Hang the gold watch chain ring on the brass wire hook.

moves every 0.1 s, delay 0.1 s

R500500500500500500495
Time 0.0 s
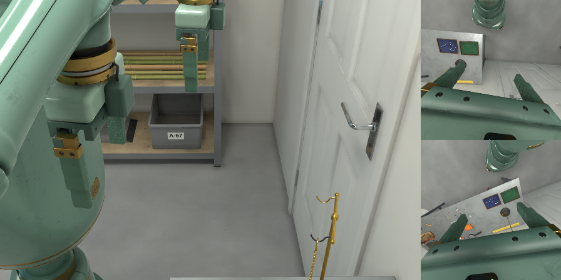C535 R464591363499600500517500599110e442562300 L492596435500600499517501599110e496556507

R507501501500500498500
R518504502499501495489
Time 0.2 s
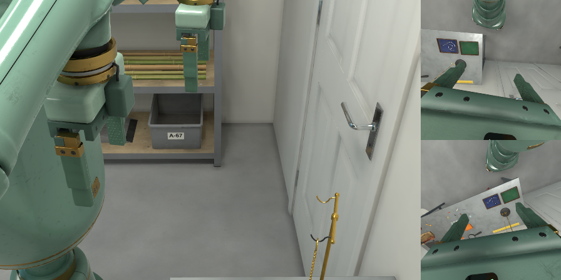C535 R465592363500600500517500599105e442562300 L493596435500600499517501599110e496556507

R533508502498502492500
R546511503497503489489
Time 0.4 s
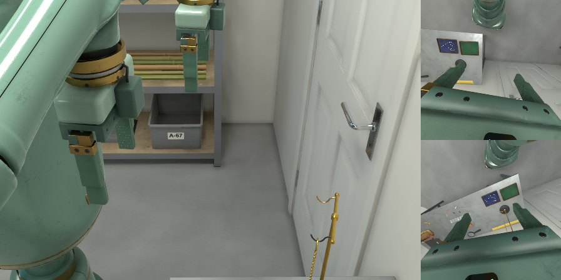C535 R469593363504600499518501598094e443562300 L492596435500600499517501599110e496556507

R554513503497503487500
R556514504497503485489
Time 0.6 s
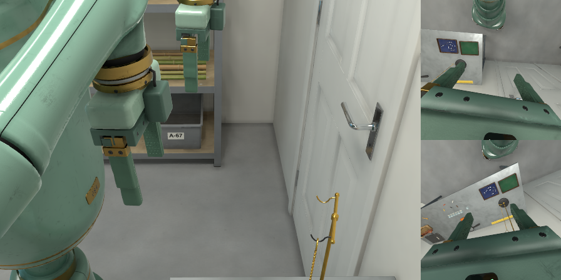C535 R480595363511599496520501598083e446563302 L493596435500600499517501599110e496556507

R556515503497503485500
R556515503497503485489
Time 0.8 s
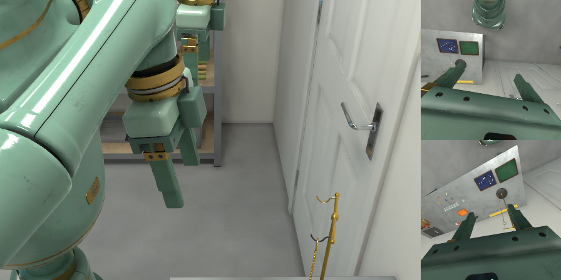C535 R492598364521598494522502598072e449563304 L493596435500600499517501599110e496556507

R556516502497503485500e517515510
R555518501497503484488
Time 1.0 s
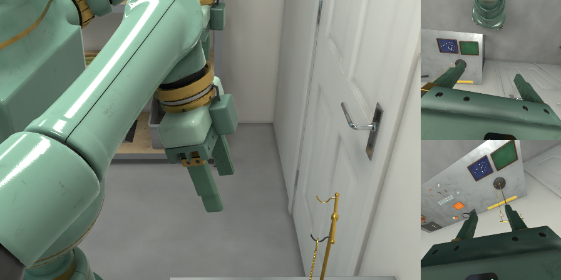C535 R503602364530595491524502597061e453565306 L493596435500600499517501599110e496556507

R554521500497503484500
R552523499497503485495e513512510 L499499500
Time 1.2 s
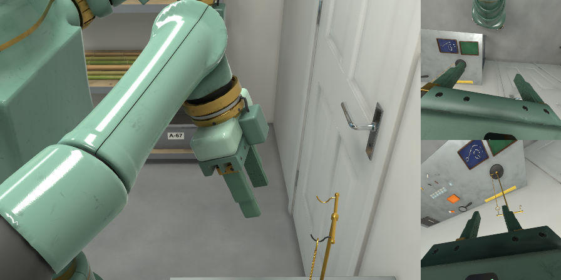C535 R515606364540591488527501596049e457568309 L493597435500600499517501599110e496556507

R543523498498502487500e509513507
R531520498498502489500e506509505
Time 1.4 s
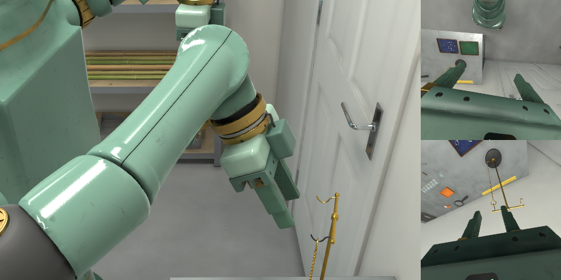C535 R525611363548587485529501596044e460571311 L493596435500600499517501599110e496556507

R517514498499501492500
R507505499
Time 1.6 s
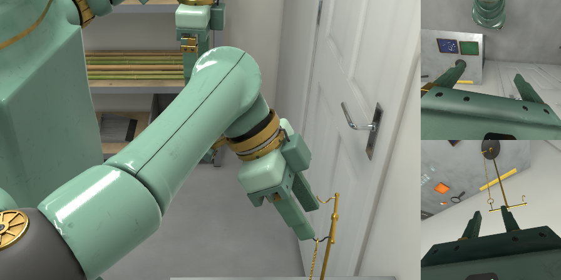C535 R531615363553583483530501595044e461573312 L493596435500600499517501599110e496556507

hold
hold
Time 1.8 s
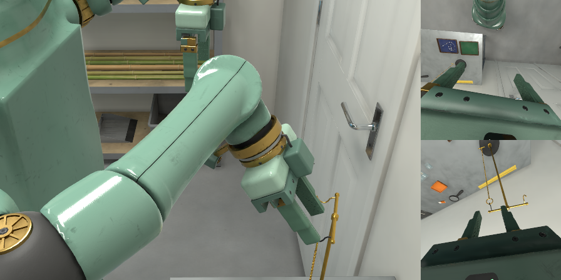C535 R531616362555582483530500595044e461574312 L492596435500600499517501599110e496556507

hold
R500500500
R500502500500500500493
R500511500
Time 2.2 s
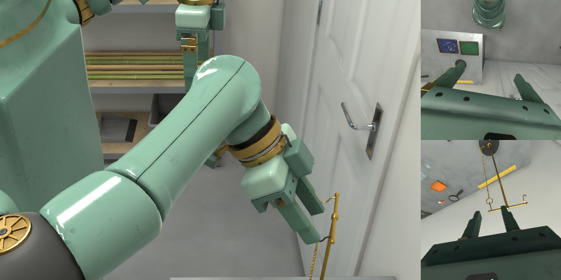C535 R532616362555582483530500595044e461574312 L493596435500600499517501599110e496556507

R501519500500500500490
R504520499500499500500
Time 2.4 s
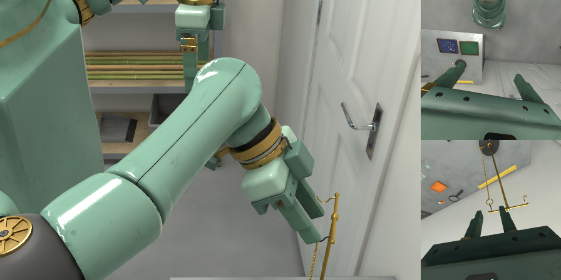C535 R532618362555582483530500595037e461575312 L492596435500600499517501599110e496556507

R505516498500499500497
R504512499
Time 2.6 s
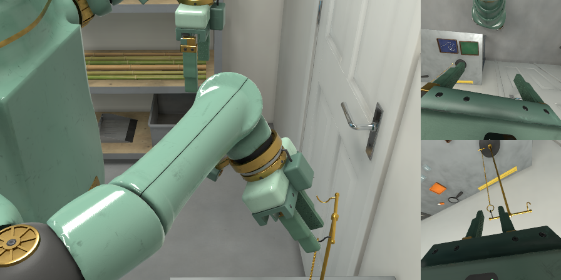C535 R532621362555582483530500595033e461578312 L492596435500600499517501599110e496556507

R503508499
hold
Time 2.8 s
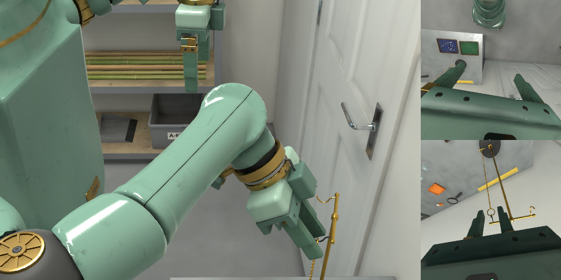C535 R533625362555582484529500596030e462579312 L493596435500600499517501599110e496556507

R501501500
hold
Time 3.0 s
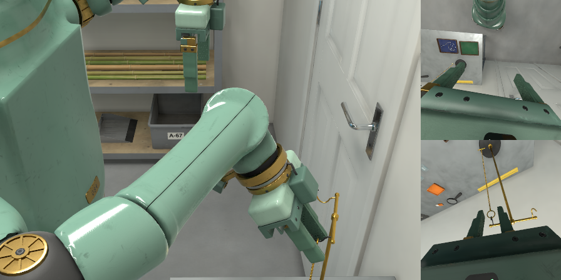C535 R534626362555582484529500596030e462580312 L492596435500600499517501599110e496556507

hold
R499499500
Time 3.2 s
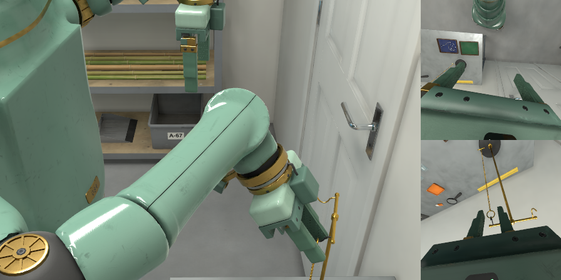C535 R534626362555582484529500596030e462580312 L492596435500600499517501599110e496556507

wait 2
R499498500
hold
R499499500
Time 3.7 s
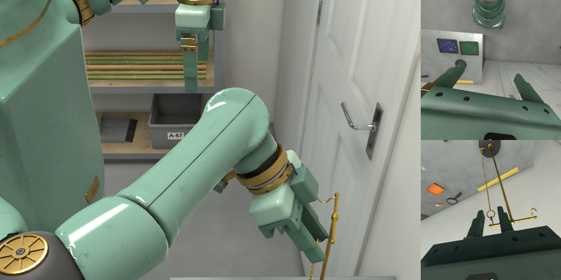C535 R534626362555582484529500596030e462580312 L492596435500600499517501599110e496556507

hold
R499500500500500500493
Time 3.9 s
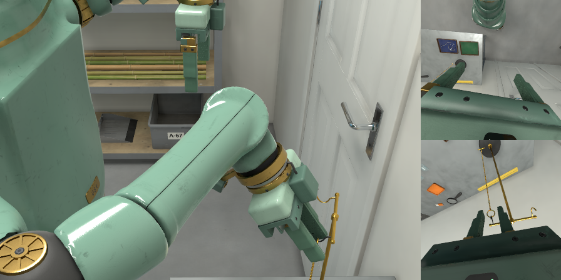C535 R534626362555582484529500596030e462580312 L492596435500600499517501599110e496556507

hold
R500500500500500500493
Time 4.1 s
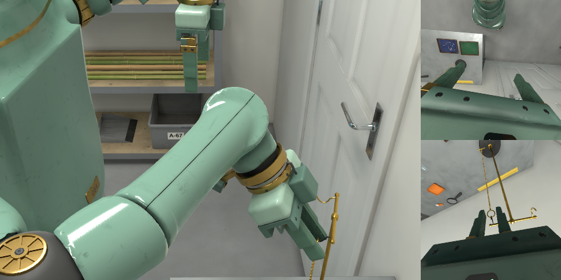C535 R534626362555582484529500596023e462580312 L492596435500600499517501599110e496556507

hold
R499499500500500500493
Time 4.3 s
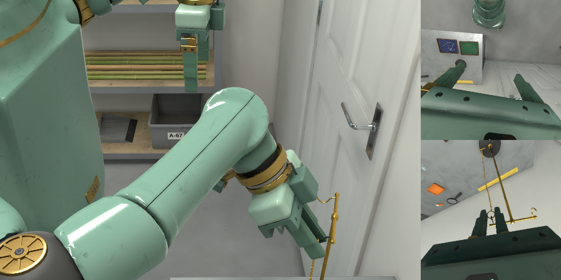C535 R534626362555582484529500596017e462580312 L492596435500600499517501599110e496556507

R499499500
hold
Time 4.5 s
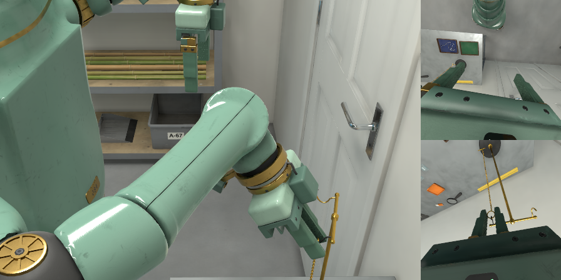C535 R534626362555582484529500596017e462580312 L493596435500600499517501599110e496556507

hold
hold
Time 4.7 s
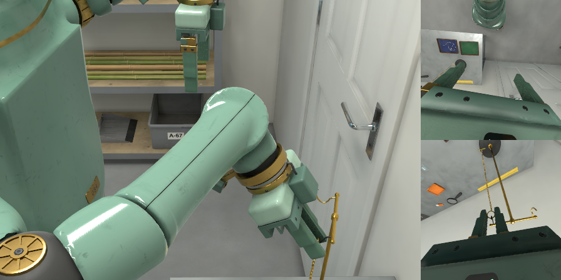C535 R534626362555582484529500596017e462580312 L492596435500600499517501599110e496556507

hold
hold
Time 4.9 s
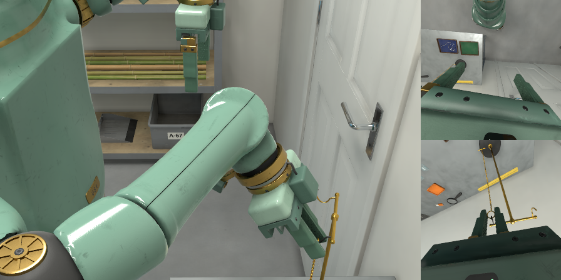C535 R534626362555582484529500596017e462580312 L493596435500600499517501599110e496556507

hold
hold
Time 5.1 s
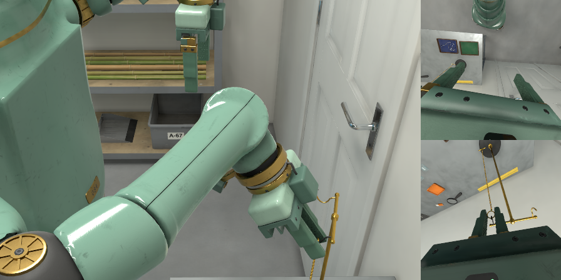C535 R534626362555582484529500596017e462580312 L492596435500600499517501599110e496556507

hold
hold
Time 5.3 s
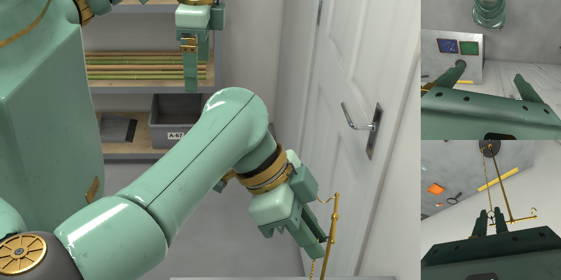C535 R534626362555582484529500596017e462580312 L492596435500600499517501599110e496556507

hold
hold
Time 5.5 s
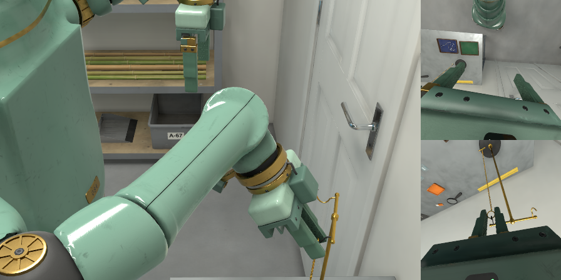C535 R534626362555582484529500596017e462580312 L492596435500600499517501599110e496556507

hold
hold
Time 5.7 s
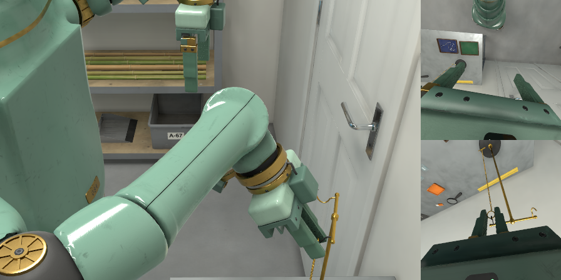C535 R534626362555582484529500596017e462580312 L492596435500600499517501599110e496556507

R499497501
R498494501
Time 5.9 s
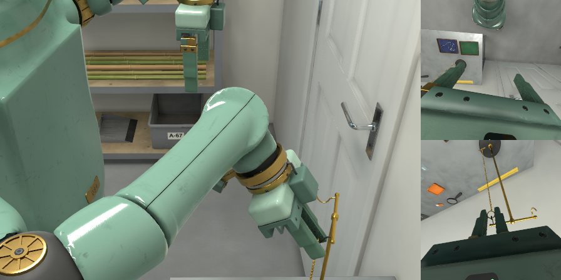C535 R534626362555582484529500596017e462580312 L492596435500600499517501599110e496556507

R495492501
R494493501
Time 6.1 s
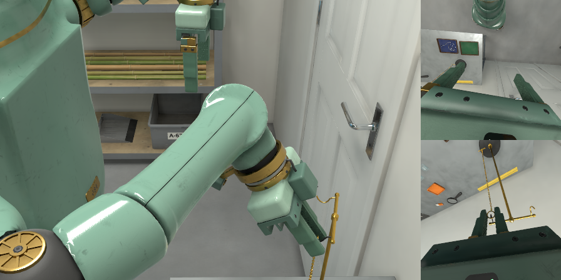C535 R533624362555582484529500596017e462579312 L493596435500600499517501599110e496556507

R493493502
R491493503
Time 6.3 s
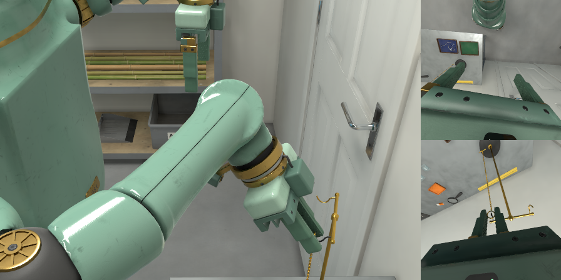C535 R532623362555582484529500596017e461578312 L492596435500600499517501599110e496556507

R488494503
R486495504
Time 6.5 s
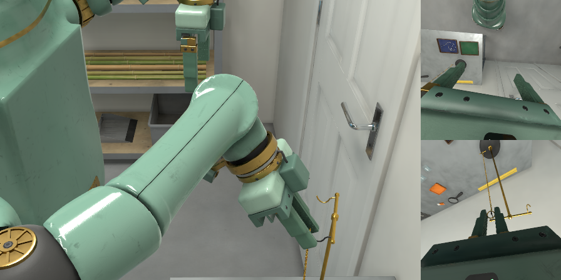C535 R530621363555582484529500596017e461577312 L493596435500600499517501599110e496556507

R488496506
R491498510
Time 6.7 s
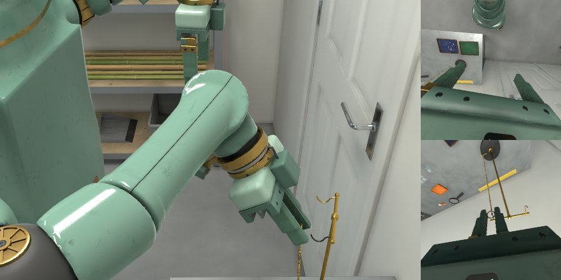C535 R527621364555582484529500596017e460576311 L492596435500600499517501599110e496556507

R495499515e507489509
R498499518
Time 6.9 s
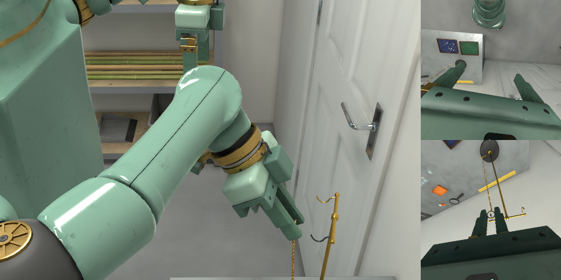C535 R526620366555582484529500596017e461575312 L492596435500600499517501599110e496556507

R501499520
R503500521e513493516
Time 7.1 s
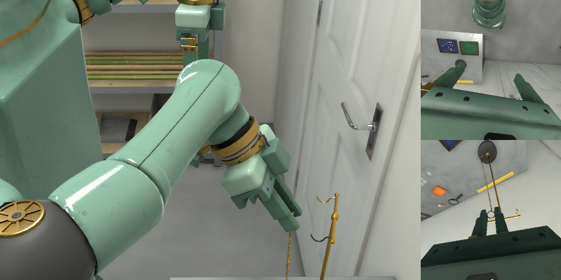C535 R526620370555582483529500596017e463573314 L493596435500600499517501599110e496556507

R505500521e512491518
R506499520e512493519
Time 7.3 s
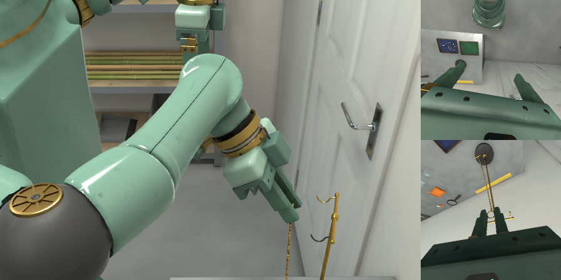C535 R527620374555582483529500596017e465572317 L492597435500600499517501599110e496556507

R507498519e510495516
R508499517
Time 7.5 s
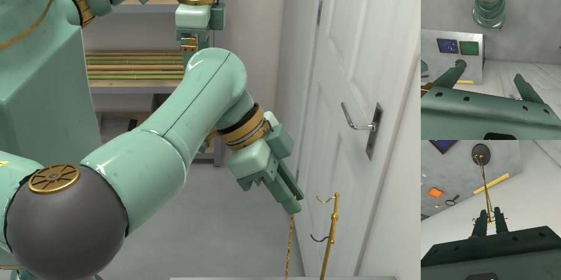C535 R529620378555582483529500596017e468570321 L493596435500600499517501599110e496556507

R509500512
R510501508
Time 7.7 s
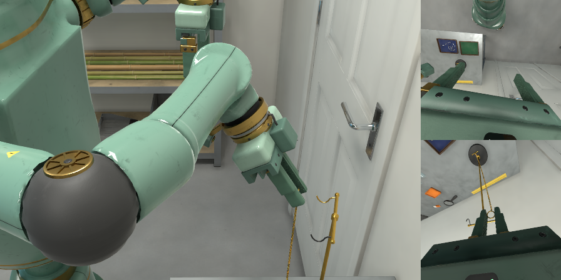C535 R530620382555582483529500596017e470569325 L492596435500600499517501599110e496556507

R510501503
R509501499
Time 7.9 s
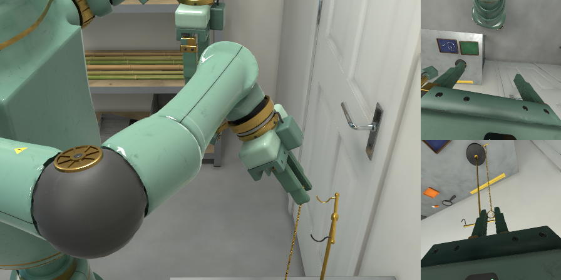C535 R533621383554582483529500596017e471570327 L493596435500600499517501599110e496556507

R505500498
hold
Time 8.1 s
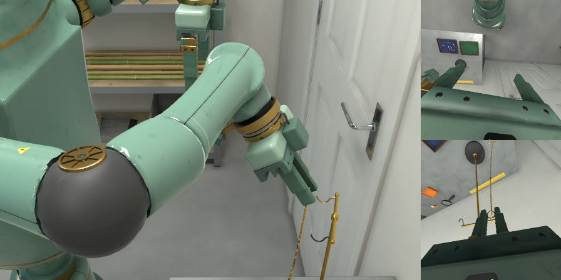C535 R535621382554582484529500596017e472570327 L493596435500600499517501599110e496556507

hold
hold
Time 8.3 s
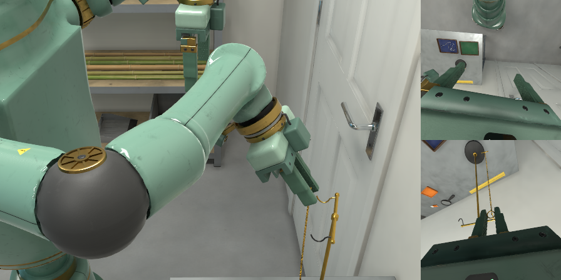C535 R535621382555582484529500596017e472570327 L492596435500600499517501599110e496556507

hold
hold
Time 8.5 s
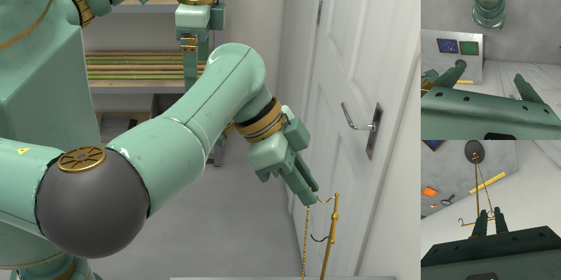C535 R535621382555582484529500596017e472570327 L492596435500600499517501599110e496556507

hold
hold
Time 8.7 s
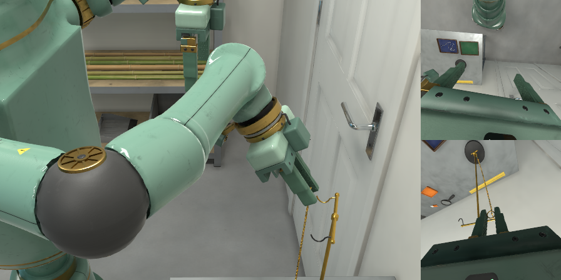C535 R535621382555582484529500596017e472570327 L493596435500600499517501599110e496556507

hold
hold
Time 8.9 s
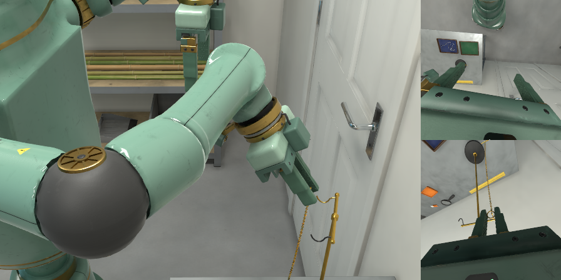C535 R535621382555582484529500596017e472570327 L492596435500600499517501599110e496556507

hold
hold
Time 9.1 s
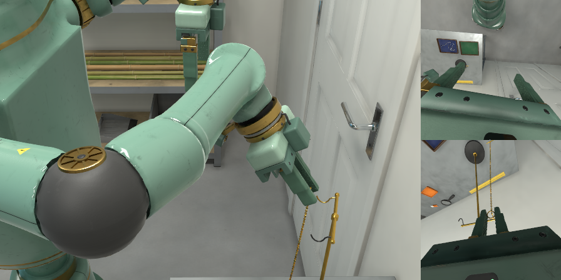C535 R535621382555582484529500596017e472570327 L493596435500600499517501599110e496556507

hold
hold
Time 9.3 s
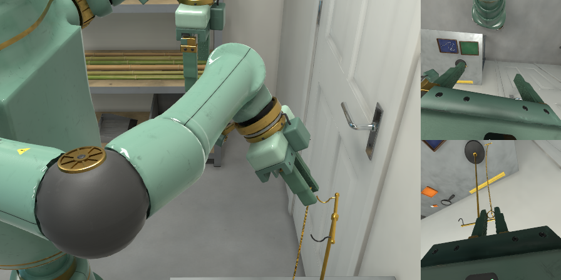C535 R535621382555582484529500596017e472570327 L493596435500600499517501599110e496556507

hold
hold
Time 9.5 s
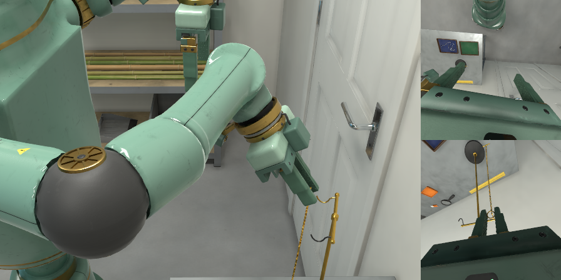C535 R535621382555582484529500596017e472570327 L493596435500600499517501599110e496556507

hold
hold
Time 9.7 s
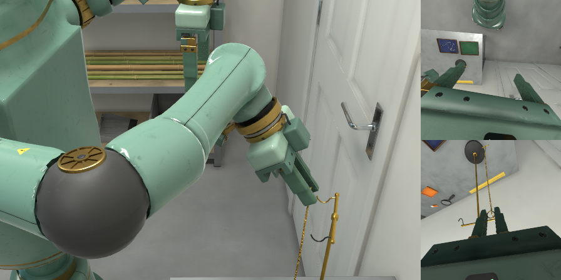C535 R535621382555582484529500596017e472570327 L493596435500600499517501599110e496556507

hold
hold
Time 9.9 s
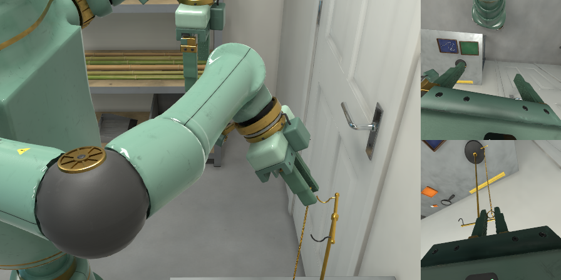C535 R535621382555582484529500596017e472570327 L492596435500600499517501599110e496556507

hold
hold
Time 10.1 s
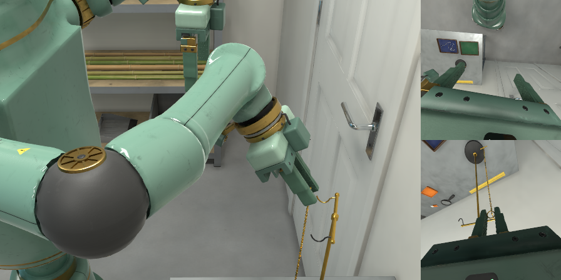C535 R535621382555582484529500596017e472570327 L492596435500600499517501599110e496556507

hold
hold
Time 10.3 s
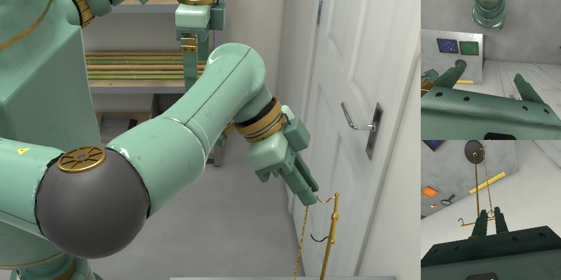C535 R535621382555582484529500596017e472570327 L492596435500600499517501599110e496556507

hold
hold
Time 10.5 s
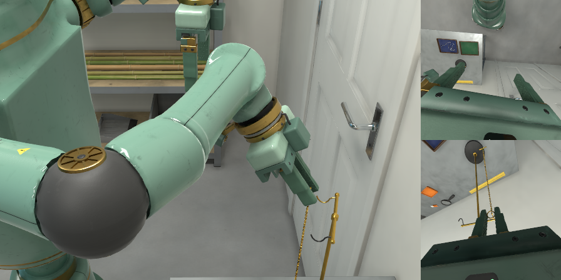C535 R535621382555582484529500596017e472570327 L492596435500600499517501599110e496556507

hold
hold
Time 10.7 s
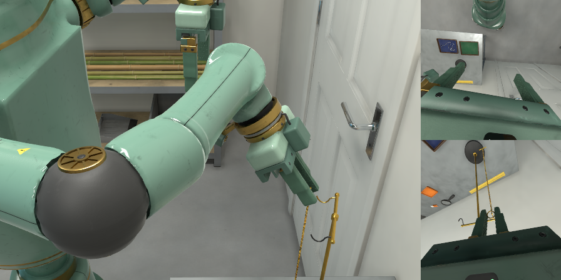C535 R535621382555582484529500596017e472570327 L492596435500600499517501599110e496556507

hold
R503502499
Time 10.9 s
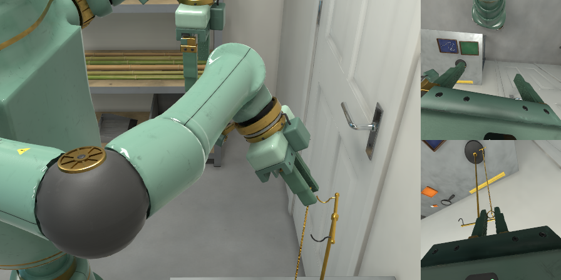C535 R535621382555582484529500596017e472570327 L492596435500600499517501599110e496556507

R506504499
R507505498
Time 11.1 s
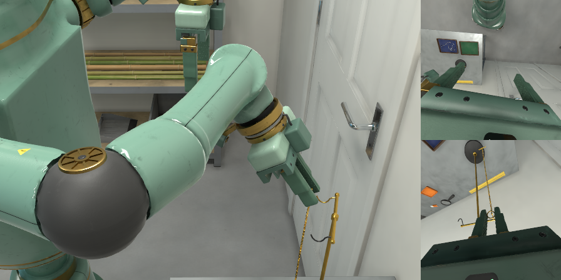C535 R536621382555582484529500596017e472570327 L492596435500600499517501599110e496556507

R507505498
R506505498
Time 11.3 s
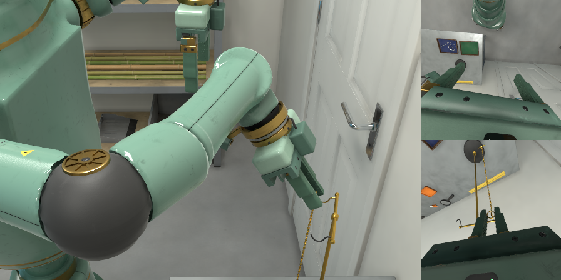C535 R537623381555582484529500596017e472571328 L493596435500600499517501599110e496556507

R505505499
R503505499e501499502
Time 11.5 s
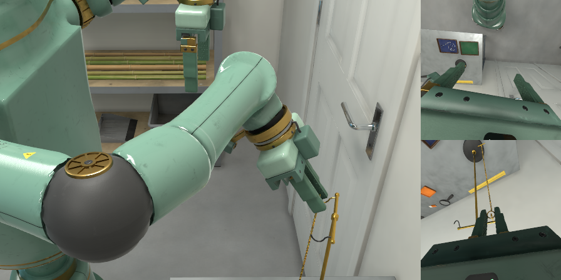C535 R538624381555582484529500596017e473572328 L492596435500600499517501599110e496556507

R502505500e500496501
Re500496501
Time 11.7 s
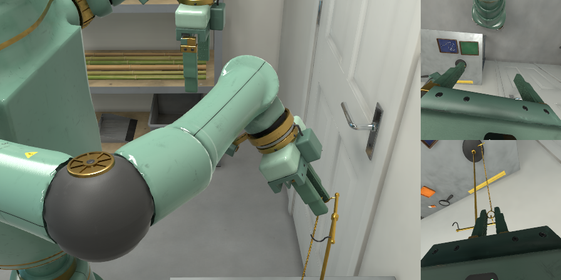C535 R539625381555582483529500596017e473572328 L493596435500600499517501599110e496556507

hold
hold
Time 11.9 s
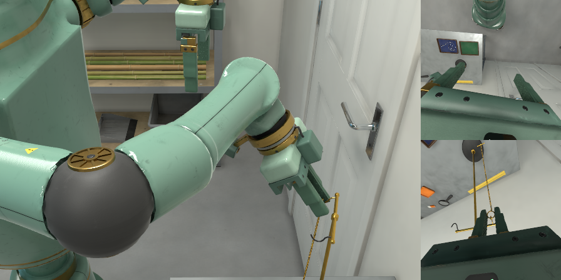C535 R539625381555582484529500596017e473571328 L493596435500600499517501599110e496556507

hold
hold
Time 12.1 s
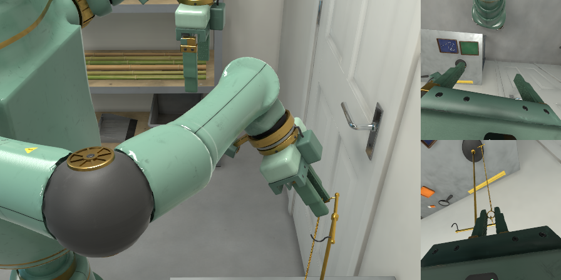C535 R539625381555582484529500596017e473571328 L492596435500600499517501599110e496556507

hold
hold
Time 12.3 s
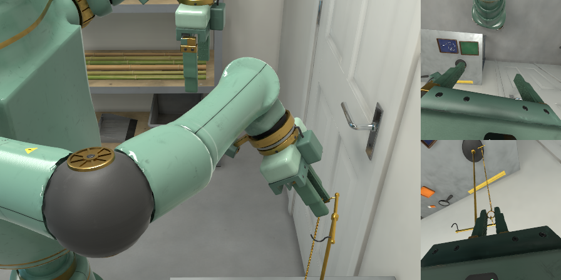C535 R539625381555582484529500596017e473571328 L493596435500600499517501599110e496556507

hold
hold
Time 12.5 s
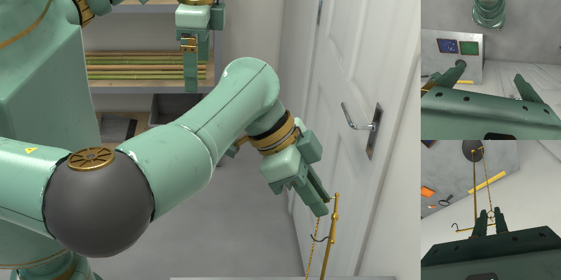C535 R539625381555582484529500596017e473571328 L492596435500600499517501599110e496556507

R499500500500500500521
hold
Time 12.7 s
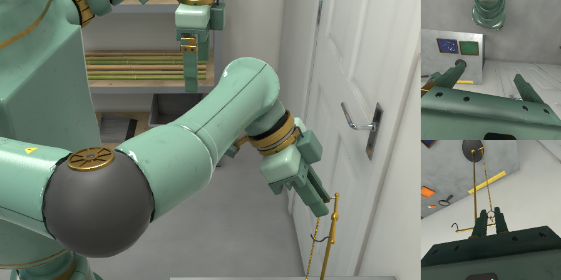C535 R539625381555582484529500596017e473571328 L493596435500600499517501599110e496556507

hold
R500499500
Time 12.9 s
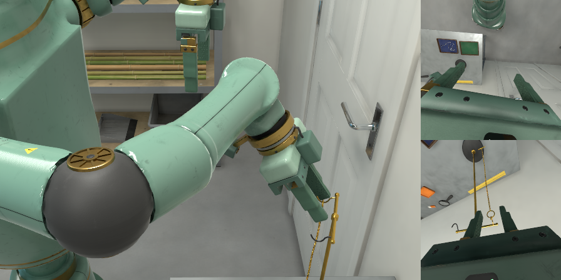C535 R539626381555582484529500596038e473571328 L493596435500600499517501599110e496556507

hold
R497496501
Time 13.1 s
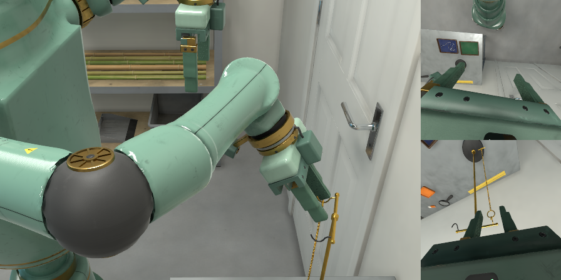C535 R539626381555582484529500596038e473571328 L492596435500600499517501599110e496556507

R493490502
R488482503
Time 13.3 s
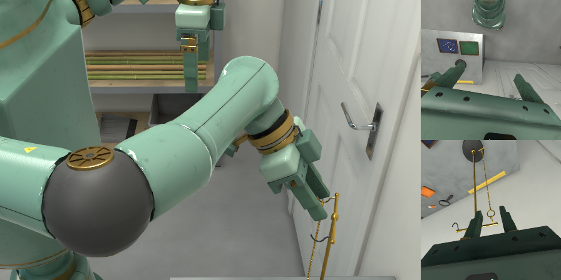C535 R539625381555582484529500596038e473571328 L493596435500600499517501599110e496556507

R483475505
R480471505
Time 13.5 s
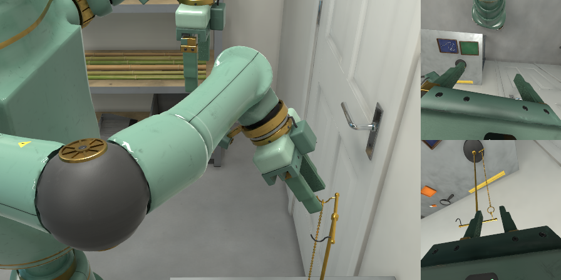C535 R536620382555582484529500596038e472569328 L493596435500600499517501599110e496556507

R479470506
R482473505
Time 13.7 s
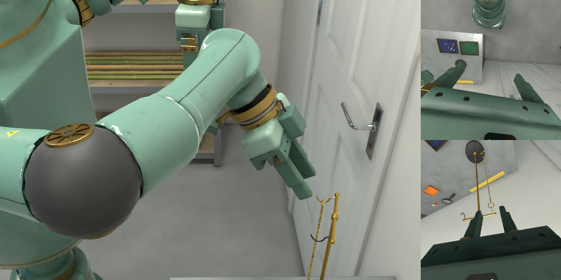C535 R532614383555582484529500596038e471564327 L492596435500600499517501599110e496556507

R486480504
R491488502
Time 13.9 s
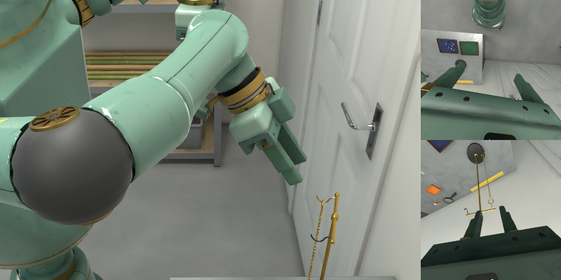C535 R528609384555582484529500596038e470560327 L492596435500600499517501599110e496556507

R496495501
R499498500
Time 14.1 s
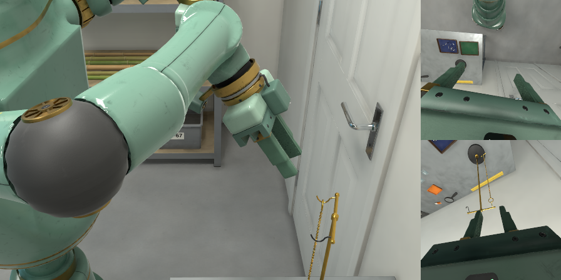C535 R527607385555582484529500596038e469558327 L492596435500600499517501599110e496556507

hold
hold
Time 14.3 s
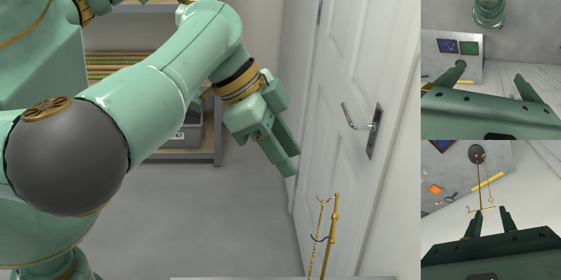C535 R527607385555582484529500596038e469558327 L492596435500600499517501599110e496556507

hold
hold
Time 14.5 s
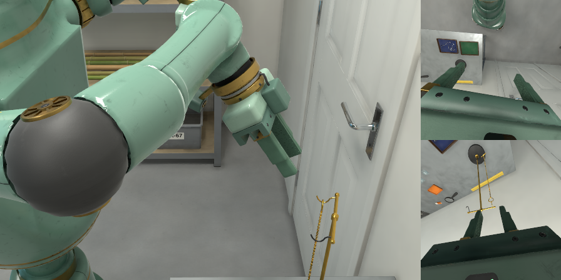C535 R527607385555582484529500596038e469558327 L492596435500600499517501599110e496556507

hold
hold
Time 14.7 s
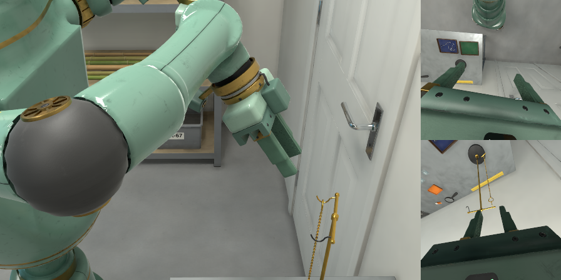C535 R527607385555582484529500596038e469558327 L492596435500600499517501599110e496556507

hold
hold
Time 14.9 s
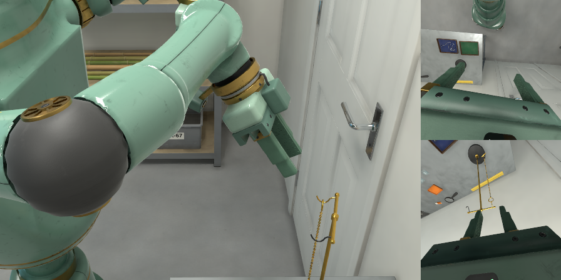C535 R527607385555582484529500596038e469558327 L493596435500600499517501599110e496556507

hold
hold
hold
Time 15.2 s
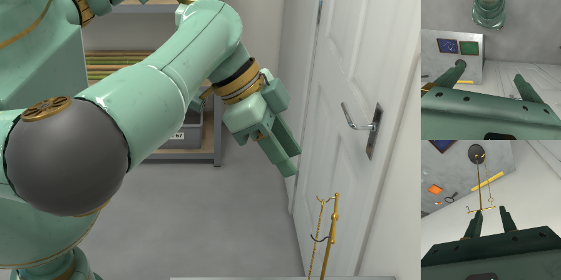C535 R527607385555582484529500596038e469558327 L492596435500600499517501599110e496556507

hold
hold
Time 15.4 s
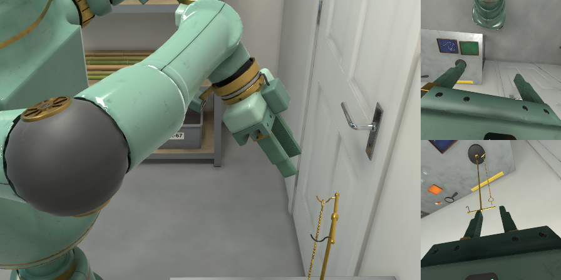C535 R527607385555582484529500596038e469558327 L492596435500600499517501599110e496556507

hold
hold
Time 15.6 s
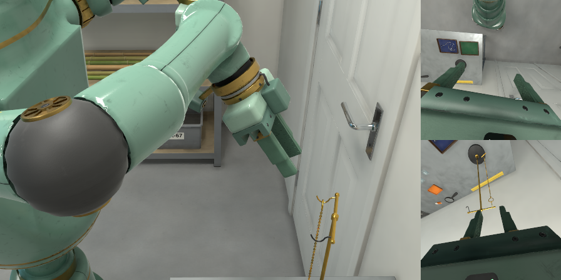C535 R527607385555582484529500596038e469558327 L492596435500600499517501599110e496556507

hold
hold
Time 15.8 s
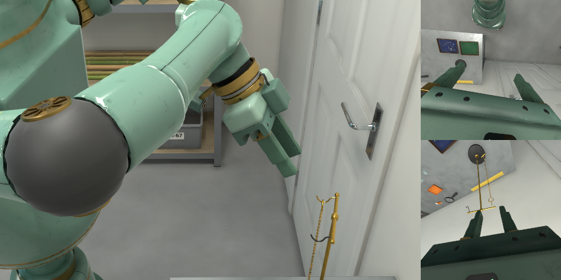C535 R527607385555582484529500596038e469558327 L492596435500600499517501599110e496556507

hold
hold
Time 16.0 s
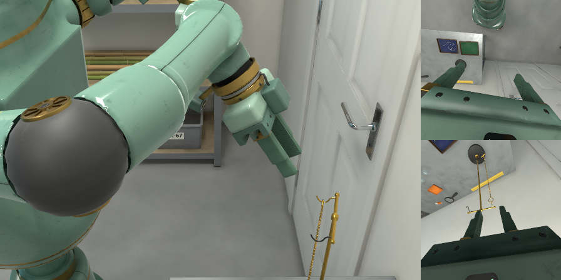C535 R527607385555582484529500596038e469558327 L492596435500600499517501599110e496556507

done
